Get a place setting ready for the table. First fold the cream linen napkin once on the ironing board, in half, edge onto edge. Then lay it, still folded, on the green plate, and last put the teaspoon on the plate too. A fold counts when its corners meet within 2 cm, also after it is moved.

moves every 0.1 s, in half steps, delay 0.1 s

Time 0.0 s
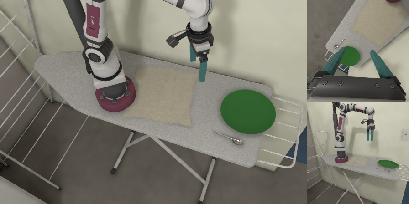C555 R515680400500600500476500597080

hold
R498510497501506504500
R494526492504516509496
R489550488508528519500
R486574483512540528497
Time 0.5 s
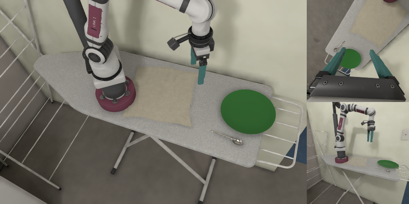C555 R514684399495600503484497599076

R484586480513548534500
R483590478513552534500
R483590478512552535500
R484590480512552535495
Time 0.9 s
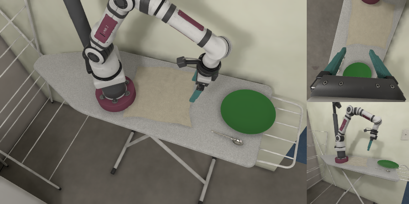C555 R511703394473594519523487596073

R487590480513552534500
R488590479513552534497
R489588481513552534500
R489586481512550533500
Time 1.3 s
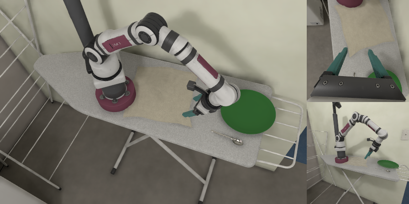C555 R508723390460581543562490578065

R492570484509542528500
R495550489505530518500
R500530493504518509500
R501512497
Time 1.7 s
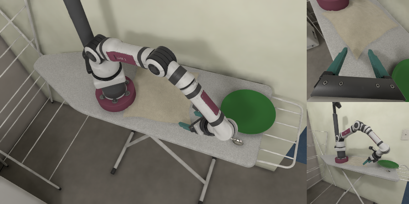C555 R506737387460570559583500556065

hold
hold
hold
hold
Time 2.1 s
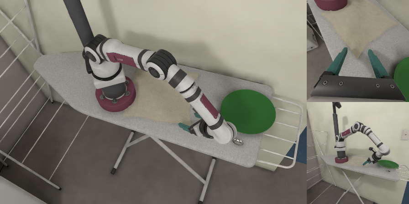C555 R506738387460569560583500555065

R496508505505496504481
R491518511511492509465
R488522515515492512500
R489522512514492510471
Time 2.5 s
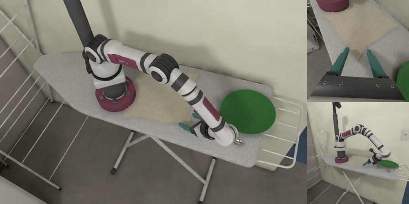C555 R505740388455564562581500558050

R493518507509494506500
R498514504
hold
R500502500
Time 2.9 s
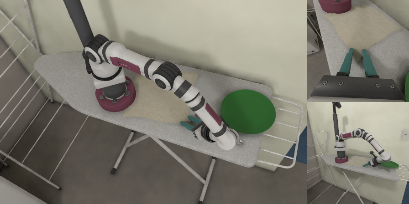C555 R504744390450558564579500561028

hold
hold
R500502500
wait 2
R500504500
R498504501500500500490
hold
R497502502499500498490
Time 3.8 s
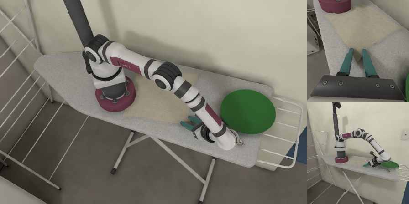C555 R504744390451558564579500561028

R498504504
R499504503500500500491
R498504504500500500491
R498504504500500500491
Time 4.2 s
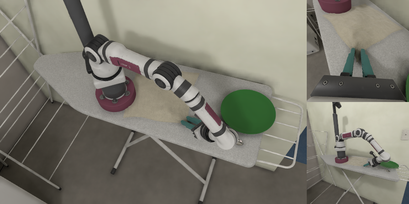C555 R503744390451558564579500561018

R498504504500500500493
hold
R498504501499500498495
hold
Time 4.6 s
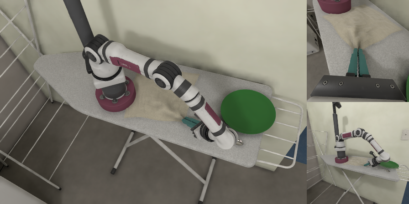C555 R503744391451558564579500561002

hold
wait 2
R502486511494504499500
R504470524488508496500
R509456539482514495500
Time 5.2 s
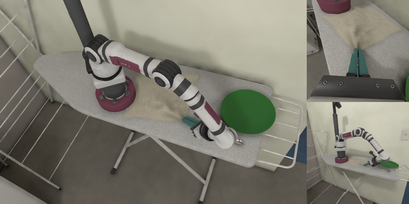C555 R503743392452560564580501560002

R514448553474520493500
R517452565464528490500
R520462573456534488500
R522478579452538486500
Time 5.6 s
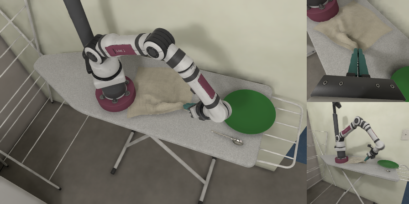C555 R506733403465575556588507547002

R522490584452538486500
R522504584452538486500
R521518578455536487500
R518526567459532486500
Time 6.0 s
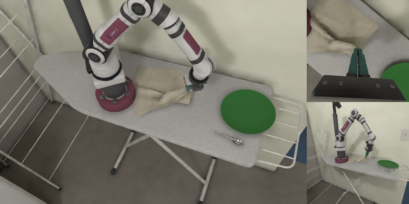C555 R510731420486594530598509517002

R516532557465528487500
R514536546476520489500
R510536537486512493500
R506534527491510497500
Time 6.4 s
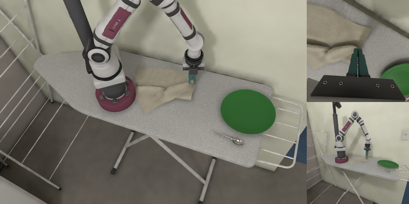C555 R514738433498600506600503495002

R506530520493508497500
R503520512496504498500
hold
hold
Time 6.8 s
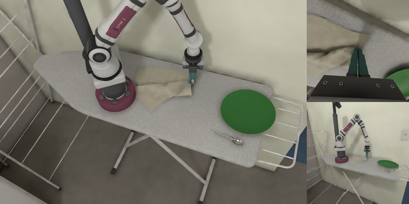C555 R515744438500600500599500490002

hold
R500498500500500500519
R499494498500500500520
R499482498
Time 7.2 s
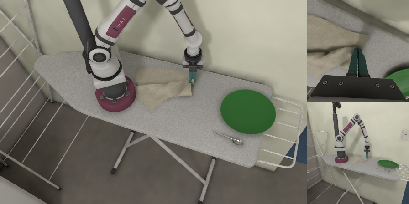C555 R515743438500600500599500489003

R499468498502500499518
R486454490507500500500
R468446481516500499512
R441456465529500497500
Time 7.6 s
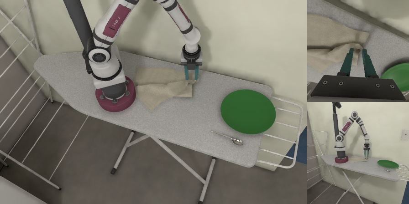C555 R512735436500600504599500489033

R419472451539502498509
R409486443544502497500
R407496444545502496503
R408508446544502494500
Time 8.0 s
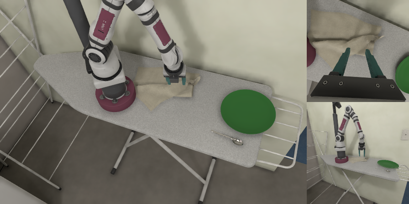C555 R495730425504594534599500488051

R411520449543500495500
R415530451541500497500
R423534453538500499500
R441526465526500499500
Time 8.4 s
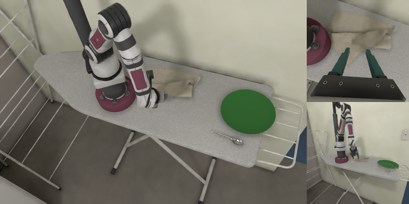C555 R476734414510577563599499486051

R458518477517500501500
R478510488
R493504497501498502500
hold
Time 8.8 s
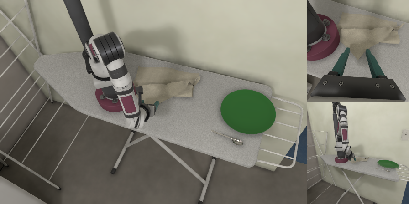C555 R469737410511569571599500486051

hold
R501510504507496500488
R503520508516492499478
R504522509518492498500
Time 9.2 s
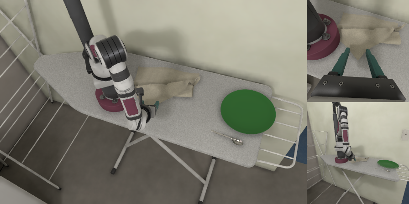C555 R469739410508566574599500488044

R502520511516492499500
R502518506509496499500
R501514502
R500508500500500500500
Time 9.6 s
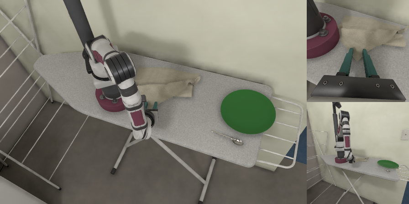C555 R470743412506559581600500493029

hold
R500500500500500500497
hold
hold
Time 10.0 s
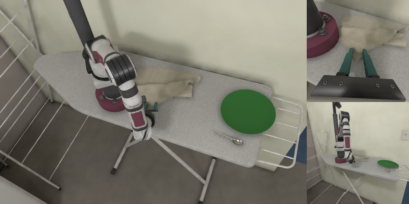C555 R470744412505558581600500493026

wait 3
R500502500
R500502500500500500503
hold
R500504500498500501490
hold
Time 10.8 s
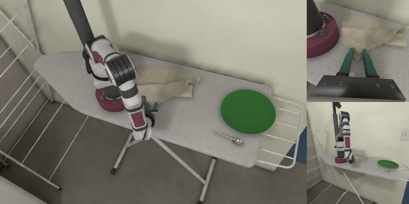C555 R470744412506558581600500493028

R501502502499500498490
R499504503499500498490
R501504504500500500492
R501502504498500501492
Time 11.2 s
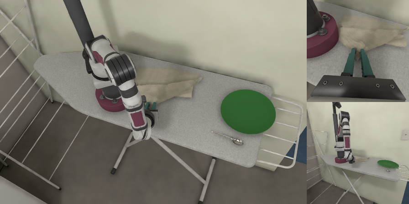C555 R470744412506559581600500493009

R501502504498500501495
R501504504
hold
hold
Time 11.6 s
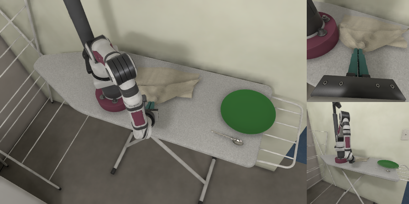C555 R470744413505559581600500493002

hold
hold
R497486509494498502500
R496470522489494505500
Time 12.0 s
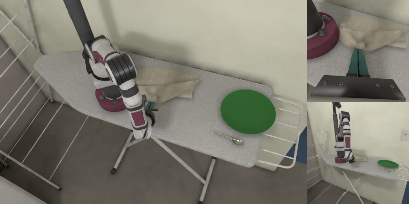C555 R470743413505559580600500493002

R493454536485490510500
R488444551482486517500
R483448564476480528500
R478458572470474542500
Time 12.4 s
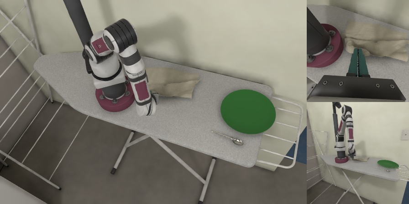C555 R467733422491570570599511502002

R476472576467470544500
R477486578464472536500
R478504579460472522500
R479520577457470512500
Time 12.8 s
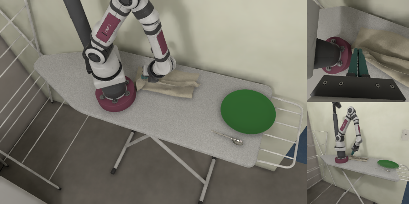C555 R463728439457580542590541515002

R481530565459472503500
R485536556464476497500
R490538546477484491500
R493536536489492488500
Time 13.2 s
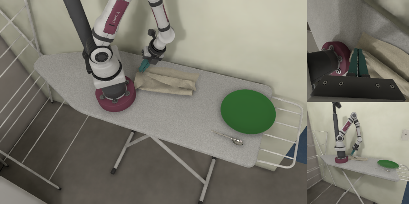C555 R459735452451587506586547520002

R494534528494496487500
R496532519495496489500
R498520511
hold
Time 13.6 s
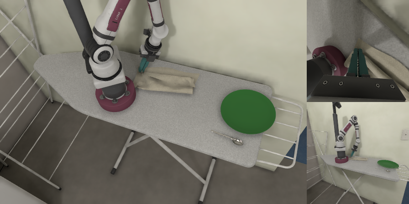C555 R457743458458591499589541521002

hold
hold
R500494500500500500519
R500484500500500500521
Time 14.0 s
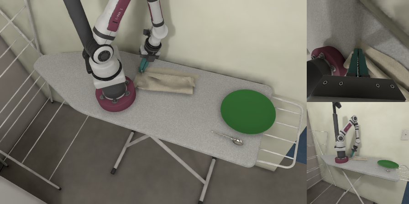C555 R457743458458591500589541521002

R500470500
R501460497502496499520
R501468494507484500500
R503482493514468503503
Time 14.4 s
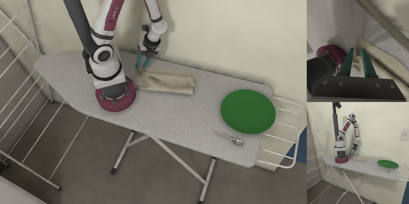C555 R458736458459591500589540524025

R504492492519450504500
R505498489524440501504
R505500489527436501500
R507502488527434501504
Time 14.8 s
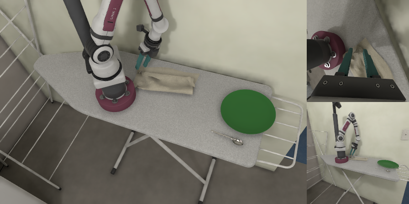C555 R459734456458591499571534562032

R506504487527432501500
R506504487527432501504
R507502488527434501500
R507502488527434501504
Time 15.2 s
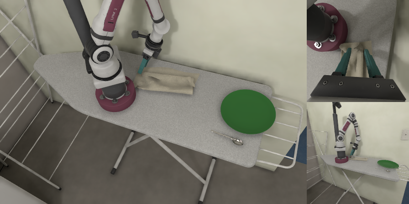C555 R460735453458591497530517594040

R507502488527434501500
R507502488524440501500
R504502492514464500500
hold
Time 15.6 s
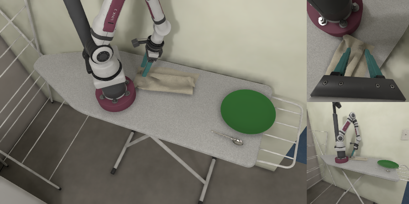C555 R461735450460591495485498599044

R500500500500498500500
R500500500
R499502498500498500478
R497514492500494500500
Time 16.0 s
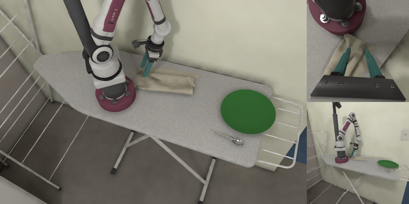C555 R461735450460591495482497598044

R494526487500490500462
R493530486500486500500
R496532486500486500471
R496526491500492500500
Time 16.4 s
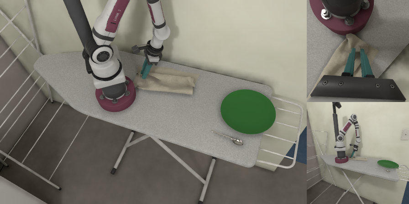C555 R460741448460591492474497596008

R498518497
R499508498
hold
hold
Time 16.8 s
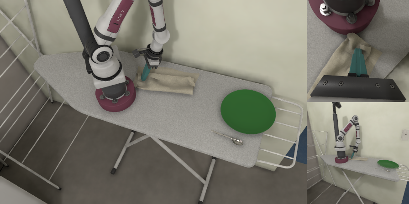C555 R460744447460591491472497596000

hold
R500502500
R501502502500500500517
R498502508
R496502515500500500534
R495502518
R495502518500500500534
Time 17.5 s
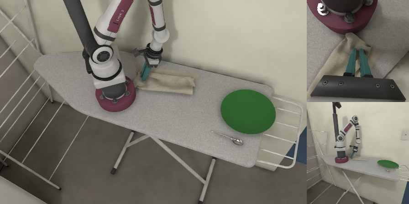C555 R459744448460591491472497596017

R493502519
R493502519500500500522
R496504519
R495504518
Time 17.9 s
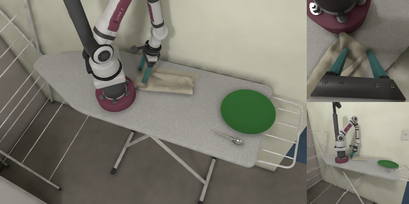C555 R458744452460591490472498596065

R497502514
hold
R499502503
hold
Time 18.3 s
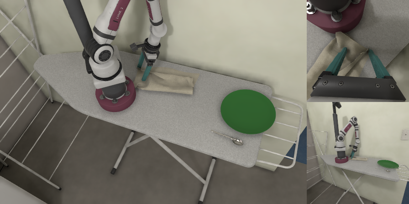C555 R457744455460591490471499596068

hold
R500482500
R505466497502502499496
R523466487501510494500
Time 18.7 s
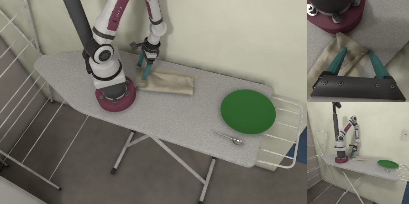C555 R458742455461591490472498596068

R543474478501520487491
R567486463498532479500
R586494452498542475494
R594498447498544472500
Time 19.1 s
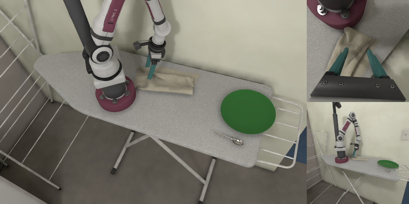C555 R469737448470595497490500600053

R598498444497544471494
R598498444497546471500
R594498447497544471497
R576498456496534476500
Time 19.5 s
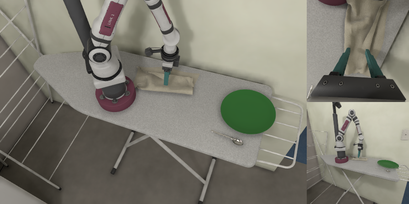C555 R490736437490599505525498597044

R551498468496524483500
R527500482498514489500
R510500493
hold
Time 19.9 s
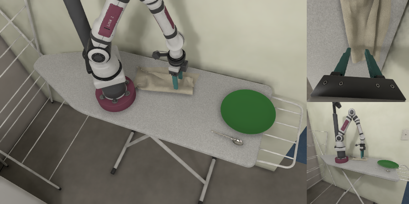C555 R499736431501600504539496592044

hold
R502514503500504500477
R502528506500508500462
R502532506500508500500
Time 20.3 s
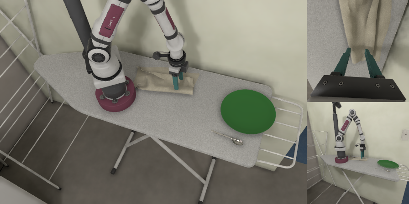C555 R500738431501600504541496591044

R503532505500508500463
R502526503
R501516502
R501508502
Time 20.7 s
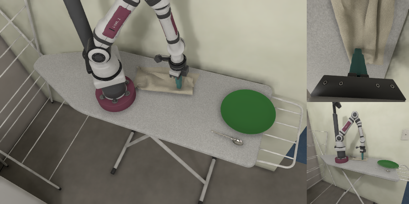C555 R500745432501600504545496589000

hold
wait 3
R500502500500500500520
R503502505
R506502513500500500539
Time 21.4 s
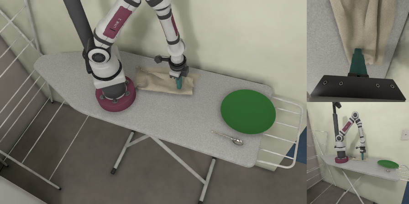C555 R500745433501600504545496589000

R509502518
R511502519500500500540
R509502521500500500527
R509502521500500500532
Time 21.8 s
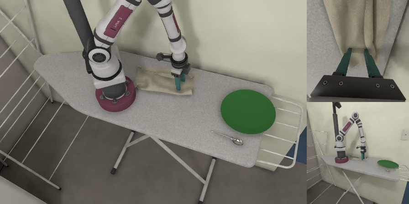C555 R502745436502600503545497589046

R509502521
R511502519
R508502516
R504502509
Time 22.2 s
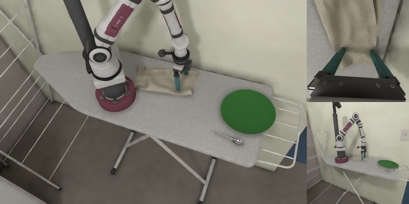C555 R504745440501600502545497589078

hold
hold
hold
R502502499503502501500
R503502493503504501500
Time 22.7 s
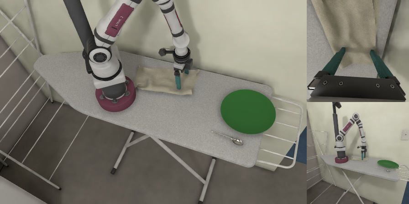C555 R504745441501600502545497589078

R502502489502506499500
R501502487502506499500
R501502490502504499500
hold
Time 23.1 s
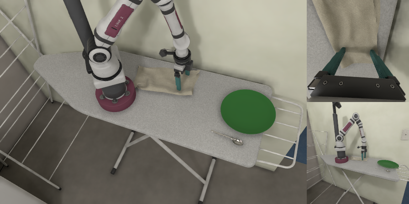C555 R505745439501600503548497588078

hold
R500498500500500500500
R502484499
R503470498502500499497
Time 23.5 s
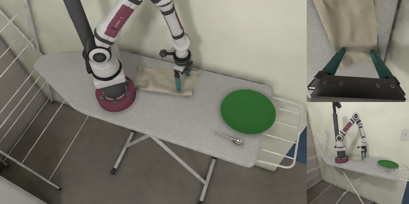C555 R505745439501600503549497587078

R506470498502494499500
R509478499500484500500
R509486499500464500500
R506492498500444500500
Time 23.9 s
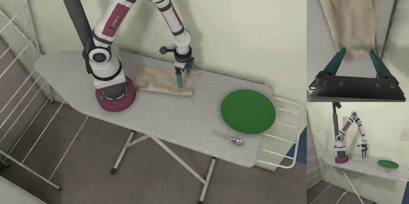C555 R506739438501600504544496590075

R506496498500434500500
R509498499500434500500
R509498499500434500500
R509498499500434500500
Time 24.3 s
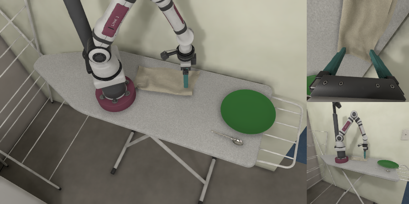C555 R508738438499600504499496600075

R511498498500432500500
R512498497500434500500
R513498498502434499500
R512500497502434499497
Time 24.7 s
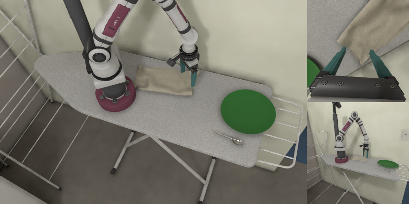C555 R510737438497600504450496587075

R512500497499434498500
R512498497499434498500
R511498498500434500500
R511500498500440500500
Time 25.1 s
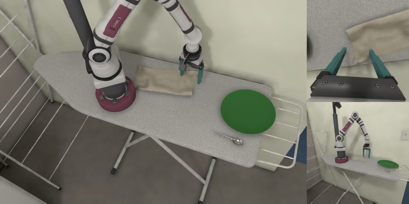C555 R513737437496600502414496551072

R507500500500464500500
hold
R500500500
hold
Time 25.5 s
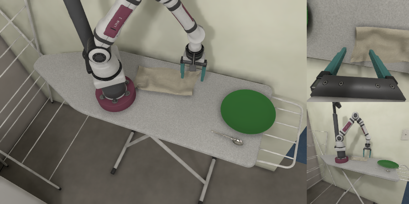C555 R514737437496600501403495524072

R498502501501500497490
R490510514
R482518527498500497477
R476526536499500496500
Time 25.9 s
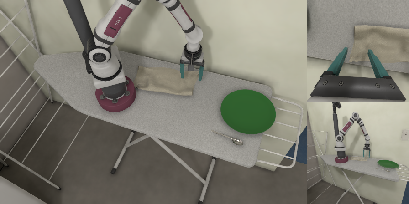C555 R513738439497600501403497525057

R473530539499500496500
R482526527499500496500
R492518510
R497510502
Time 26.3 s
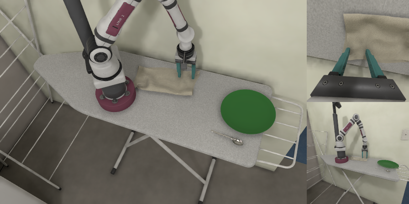C555 R508744445501600500403501524049

hold
R501500502500500500497
R500500500500500500509
R500500500
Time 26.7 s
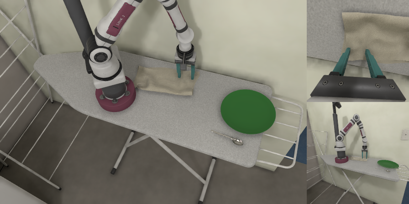C555 R508745445501600500403500525046

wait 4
R500502500
R501504497
R500504493500502500500
R499504488
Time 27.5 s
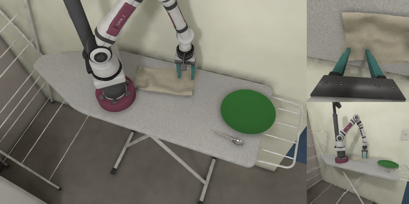C555 R508745445500600500403500525048

R500504486500504500500
R499504488
hold
hold
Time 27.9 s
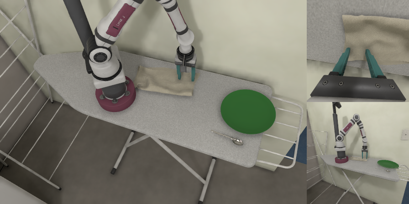C555 R508745443501600501404500527048

hold
R501490497
R504478492498500501516
R515470483501498504500
R525468473502496506524
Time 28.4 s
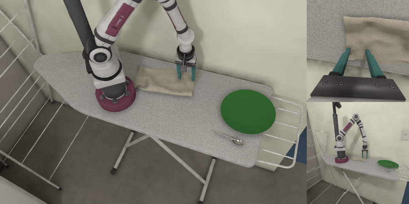C555 R509743442500600500404500527048

R525474473500496507500
R520484479
R511492488
hold
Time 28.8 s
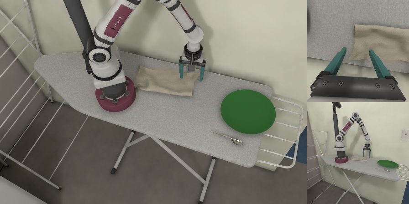C555 R513737437496600501403496525072

hold
hold
R498512501500500500485
R496524501500500500473
R494530499
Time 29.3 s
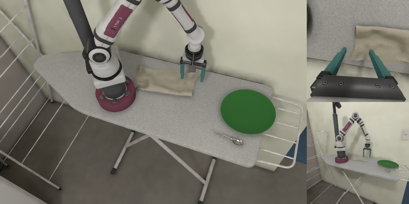C555 R514738437496600501403496525072

R496530498500500500480
R497524499
R498516501
R500508500
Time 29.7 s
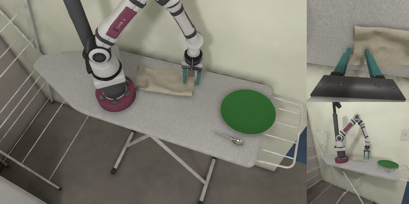C555 R513744436496600501403496525044

hold
hold
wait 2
R498502501500500500487
R494502502
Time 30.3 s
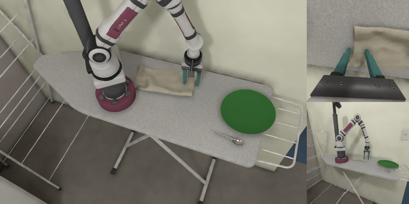C555 R513745436496600501403496525044

R488502503500500500477
R483502504
R485504503501498502491
R483504504501498502491
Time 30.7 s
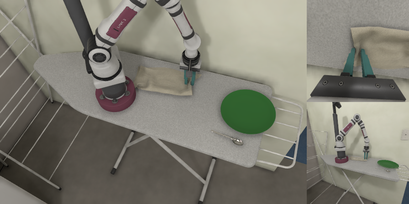C555 R511745437496600501403496525017

R485504503500500500500
R488504503498500501495
hold
R496504501
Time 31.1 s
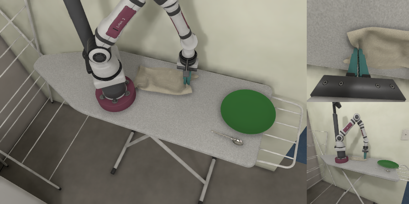C555 R508745438496600501403496524002

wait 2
R500500500500500500500
R502494499
R503490498
R505484497
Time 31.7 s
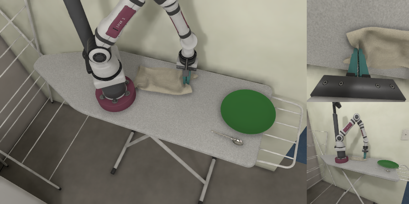C555 R508745438496600500403496524002

R508476494
R514466493
R521460491
R522462493
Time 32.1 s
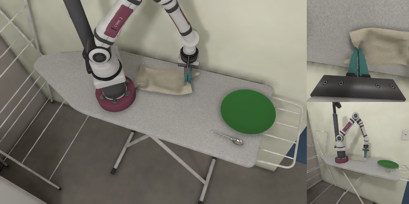C555 R510739437496600501403496524002

R516470494
R509482496
hold
hold
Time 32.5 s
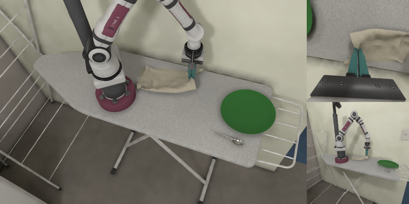C555 R513733435496600500403496524002

hold
R514498488500502500500
R530494477500506500500
R544490468500508500500
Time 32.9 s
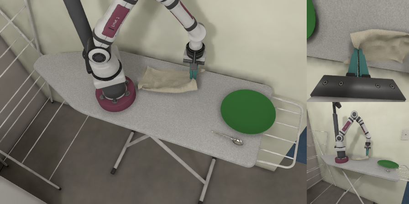C555 R515732433495600501403495525002

R553488460500508500500
R558488457499508498500
R558492457499508498500
R558494457499506498500
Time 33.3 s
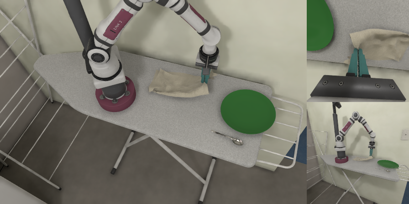C555 R527730425495600501405495531002

R558496457499506498500
R558498457499508498500
R558500457499508498500
R560502457499508498500
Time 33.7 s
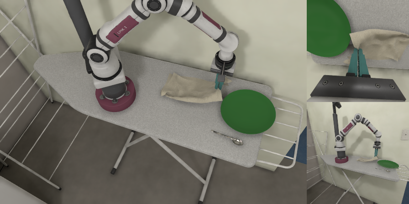C555 R540729415495600502407495536002

R559502458499506498500
R558504457499506498500
R558506457498508497500
R559506458497508495500
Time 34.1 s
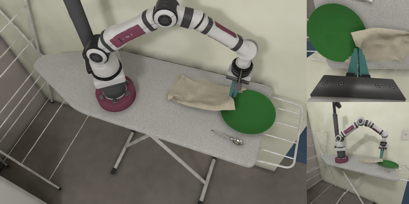C555 R552730406495600502409494541002

R556508458497506492500
R553512460497504488500
R550514464496504483500
R547514466495504482500
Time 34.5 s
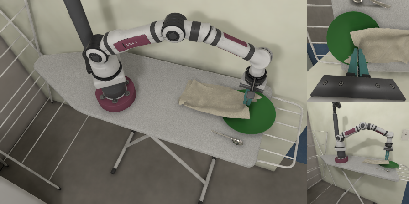C555 R564732397501600500411501545002

R547516466495502482500
R548516468494504480500
R548516468494504480500
R542518469497502481500
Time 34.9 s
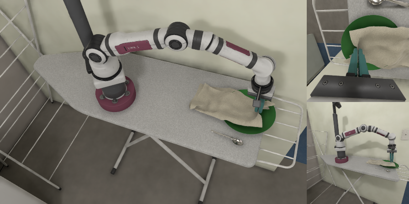C555 R574735390514599497413514547002

R537518476498502482500
R523518484501502487500
R512520492504500492500
R505512497504500495500
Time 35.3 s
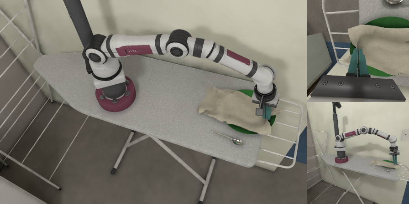C555 R580739385524597497415522548002

hold
hold
R501496502500500500521
R501490502500498500528
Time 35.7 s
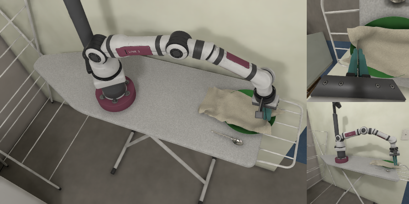C555 R581740385525597498416523549002

R500482500
R499472498501500502540
R496454498501502502532
R494440499500500500540
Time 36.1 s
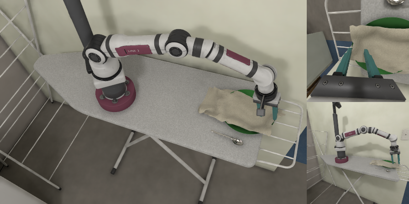C555 R581735385525597498415523548045

R492448498
R493464497
R496480498
hold
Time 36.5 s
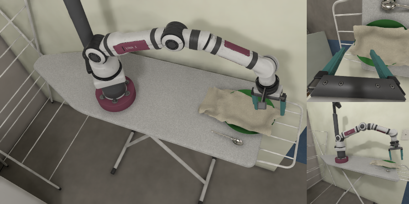C555 R580725384525597498415523548078

hold
R500500500
R497500502500504500496
R484502513503518501500
R471504524505534504491
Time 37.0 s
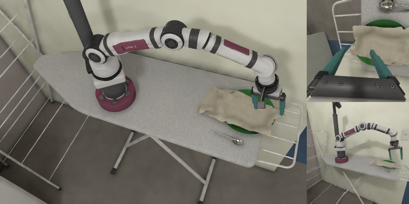C555 R579725385525597498417523551074

R455508537507550507500
R443510545508562509494
R440510550511566509500
R438510551511568509495
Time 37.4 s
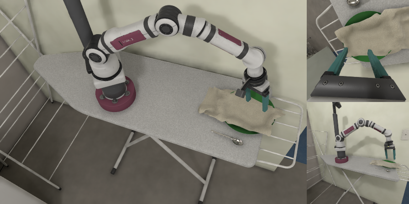C555 R568727393519598494443516580062

R438512551509570511500
R438512551509568511494
R440510550511568509500
R444510549511568509497
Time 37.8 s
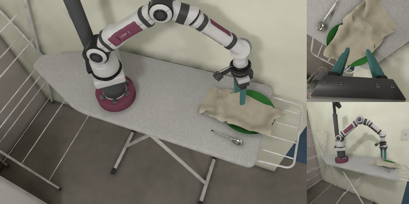C555 R555729404510599494490507599051

R452512539511564509500
R459516532511558509497
R458526531507544507500
R455536530503530505500
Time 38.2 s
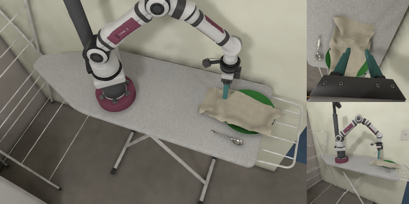C555 R545732413502600498536501593045

R461540524503522505500
R472534516504516502500
R486520507503510501500
hold
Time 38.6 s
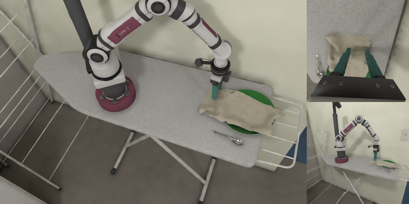C555 R537740417500600500550500587045

hold
hold
R497512499
R496524498
R497524499
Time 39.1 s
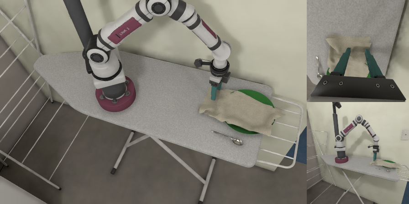C555 R537741417500600500550500586045

R498518501
R500510500
R500502500500500500497
R500500500500500500508
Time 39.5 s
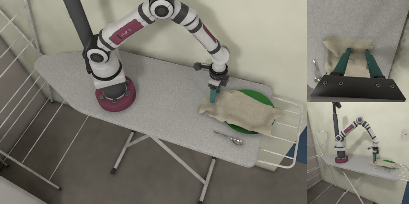C555 R536745417500600500550500586045

hold
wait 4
R500502500
R497502499500496500500
R492502503500490500500
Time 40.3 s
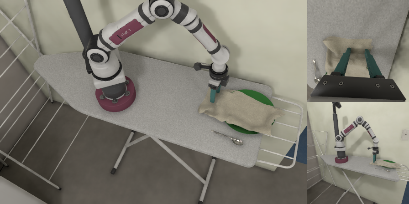C555 R536745417500600500550500586043

R489504505500488500500
R489504505500486500500
R491504504501488502500
hold
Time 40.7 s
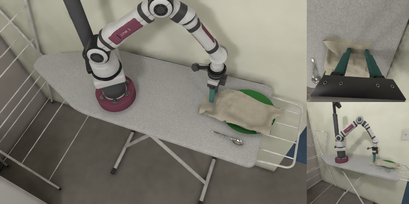C555 R535745418500600500543500590043

hold
R497504499500500500500
hold
hold
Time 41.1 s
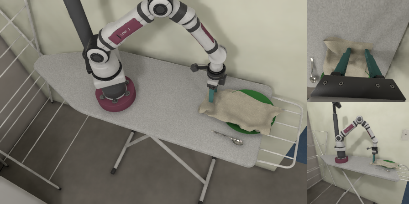C555 R534745418500600500540500592043

R497502502
R497504502500498500500
R497504502500496500500
R495502503501494502500
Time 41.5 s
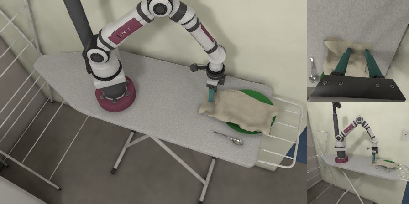C555 R534745418500600500539500592043

hold
hold
R498502501500500500500
hold
hold
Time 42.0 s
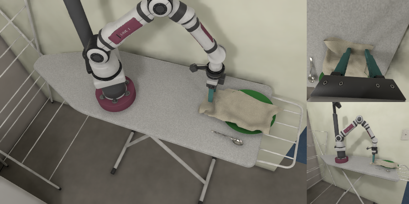C555 R533745418500600500537500593043

R500484500
R499466496
R502454477500502500500
R506452455500504500500
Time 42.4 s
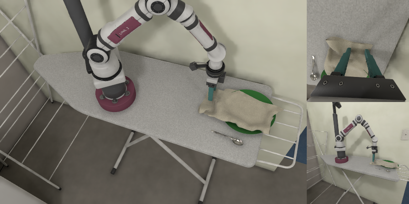C555 R533742418500600501537500593043

R512464425498508501500
R514478399498512501500
R515486389500512500500
R515488389498510501500
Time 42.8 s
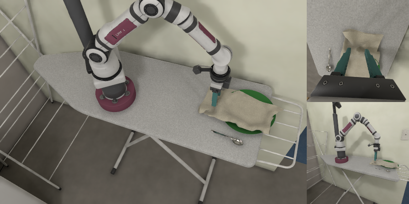C555 R535733402500600501542500591043

R515490389497512499500
R516496391497512499500
R513516412497508499500
R509536438497506499500
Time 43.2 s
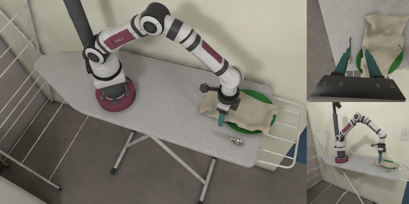C555 R539731378500600501550499587043

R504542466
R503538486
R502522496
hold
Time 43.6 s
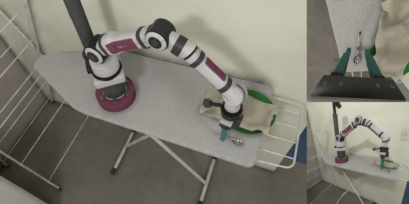C555 R540739370499600501552500585043

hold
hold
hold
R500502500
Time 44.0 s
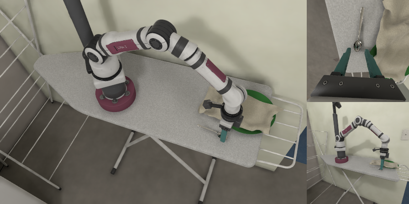C555 R540740370500600500552500585043

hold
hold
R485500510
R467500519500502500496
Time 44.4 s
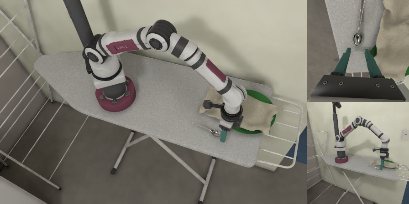C555 R540740370500600500552500585043

R450500529500504500500
R438500534500506500495
R446500531
R461500524501504502500
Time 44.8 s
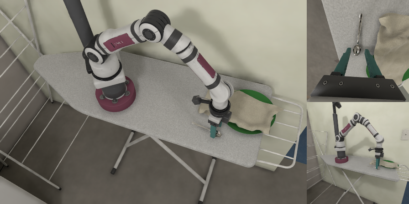C555 R530740375501600499555500584043

R477500513
hold
hold
hold
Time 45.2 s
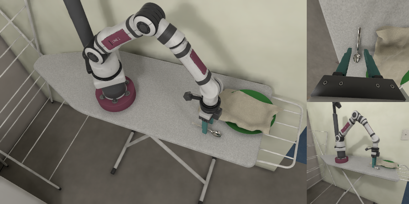C555 R524740378500600500556500583038

hold
hold
R497510502500500500495
R495518503500500500492
R497520502
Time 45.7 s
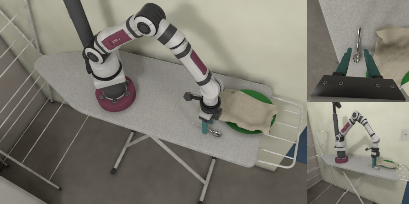C555 R524741379500600500556500583038

R498518501
R498510501
hold
hold
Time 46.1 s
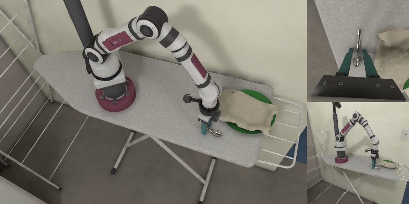C555 R523745379500600500556500583030

hold
hold
R500500500500500500470
hold
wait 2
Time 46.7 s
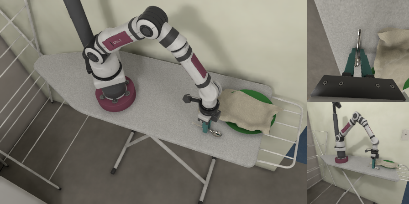C555 R523745379500600500556500583007

hold
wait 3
R504482502
R512462507
R524448515
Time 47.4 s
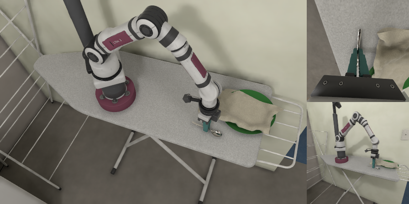C555 R524743379500600500556500583005

R536446522501496502500
R545460528501474502500
R553476532500452500500
R566488540502438499500
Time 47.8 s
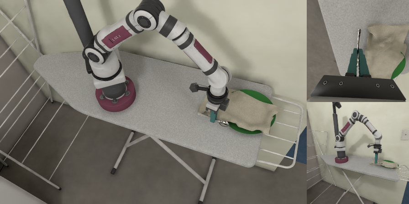C555 R531733384499600500549501587005

R578494549502434499500
R585498551501432497500
R582498551501430497500
R576498545501432497500
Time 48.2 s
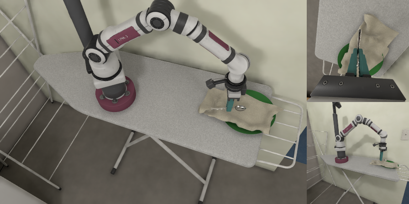C555 R547731394499600499502501600005

R567504539502440499500
R554522531502462499500
R541536525
R531542518
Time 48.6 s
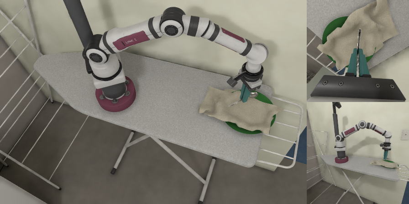C555 R562732403499600500461500592005

R522542512
R511536505
R503524501
R502512499
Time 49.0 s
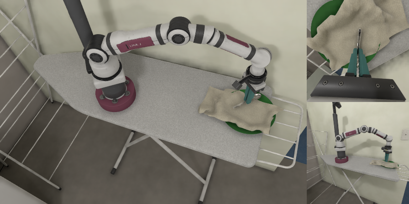C555 R566741406499600500460500591005

hold
hold
hold
R498498501500500500519
R498492501
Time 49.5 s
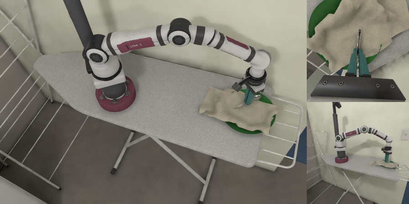C555 R567742406500600500460500592005

R500474500
R499454498500500500515
R487432499
R473414496500500500518
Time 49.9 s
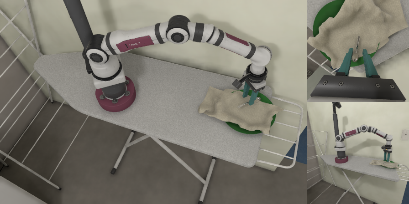C555 R566737406500600500460500592033

R458406495
R448410494499500503513
R453428495499500503500
R467450498
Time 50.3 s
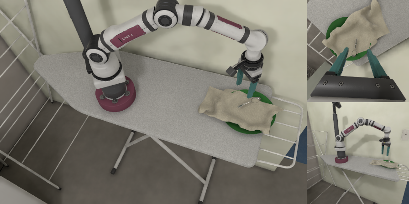C555 R558717405501600500460501592060

R483476499
hold
R497500499
hold
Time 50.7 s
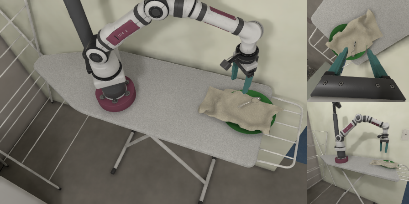C555 R554710404500600500460500592060

R500500500
hold
hold
hold
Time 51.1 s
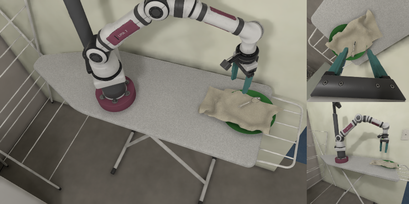C555 R554710404500600500460500592060

hold
hold
hold
hold
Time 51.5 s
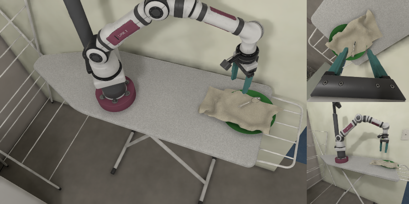C555 R554711404500600500460500592060

done
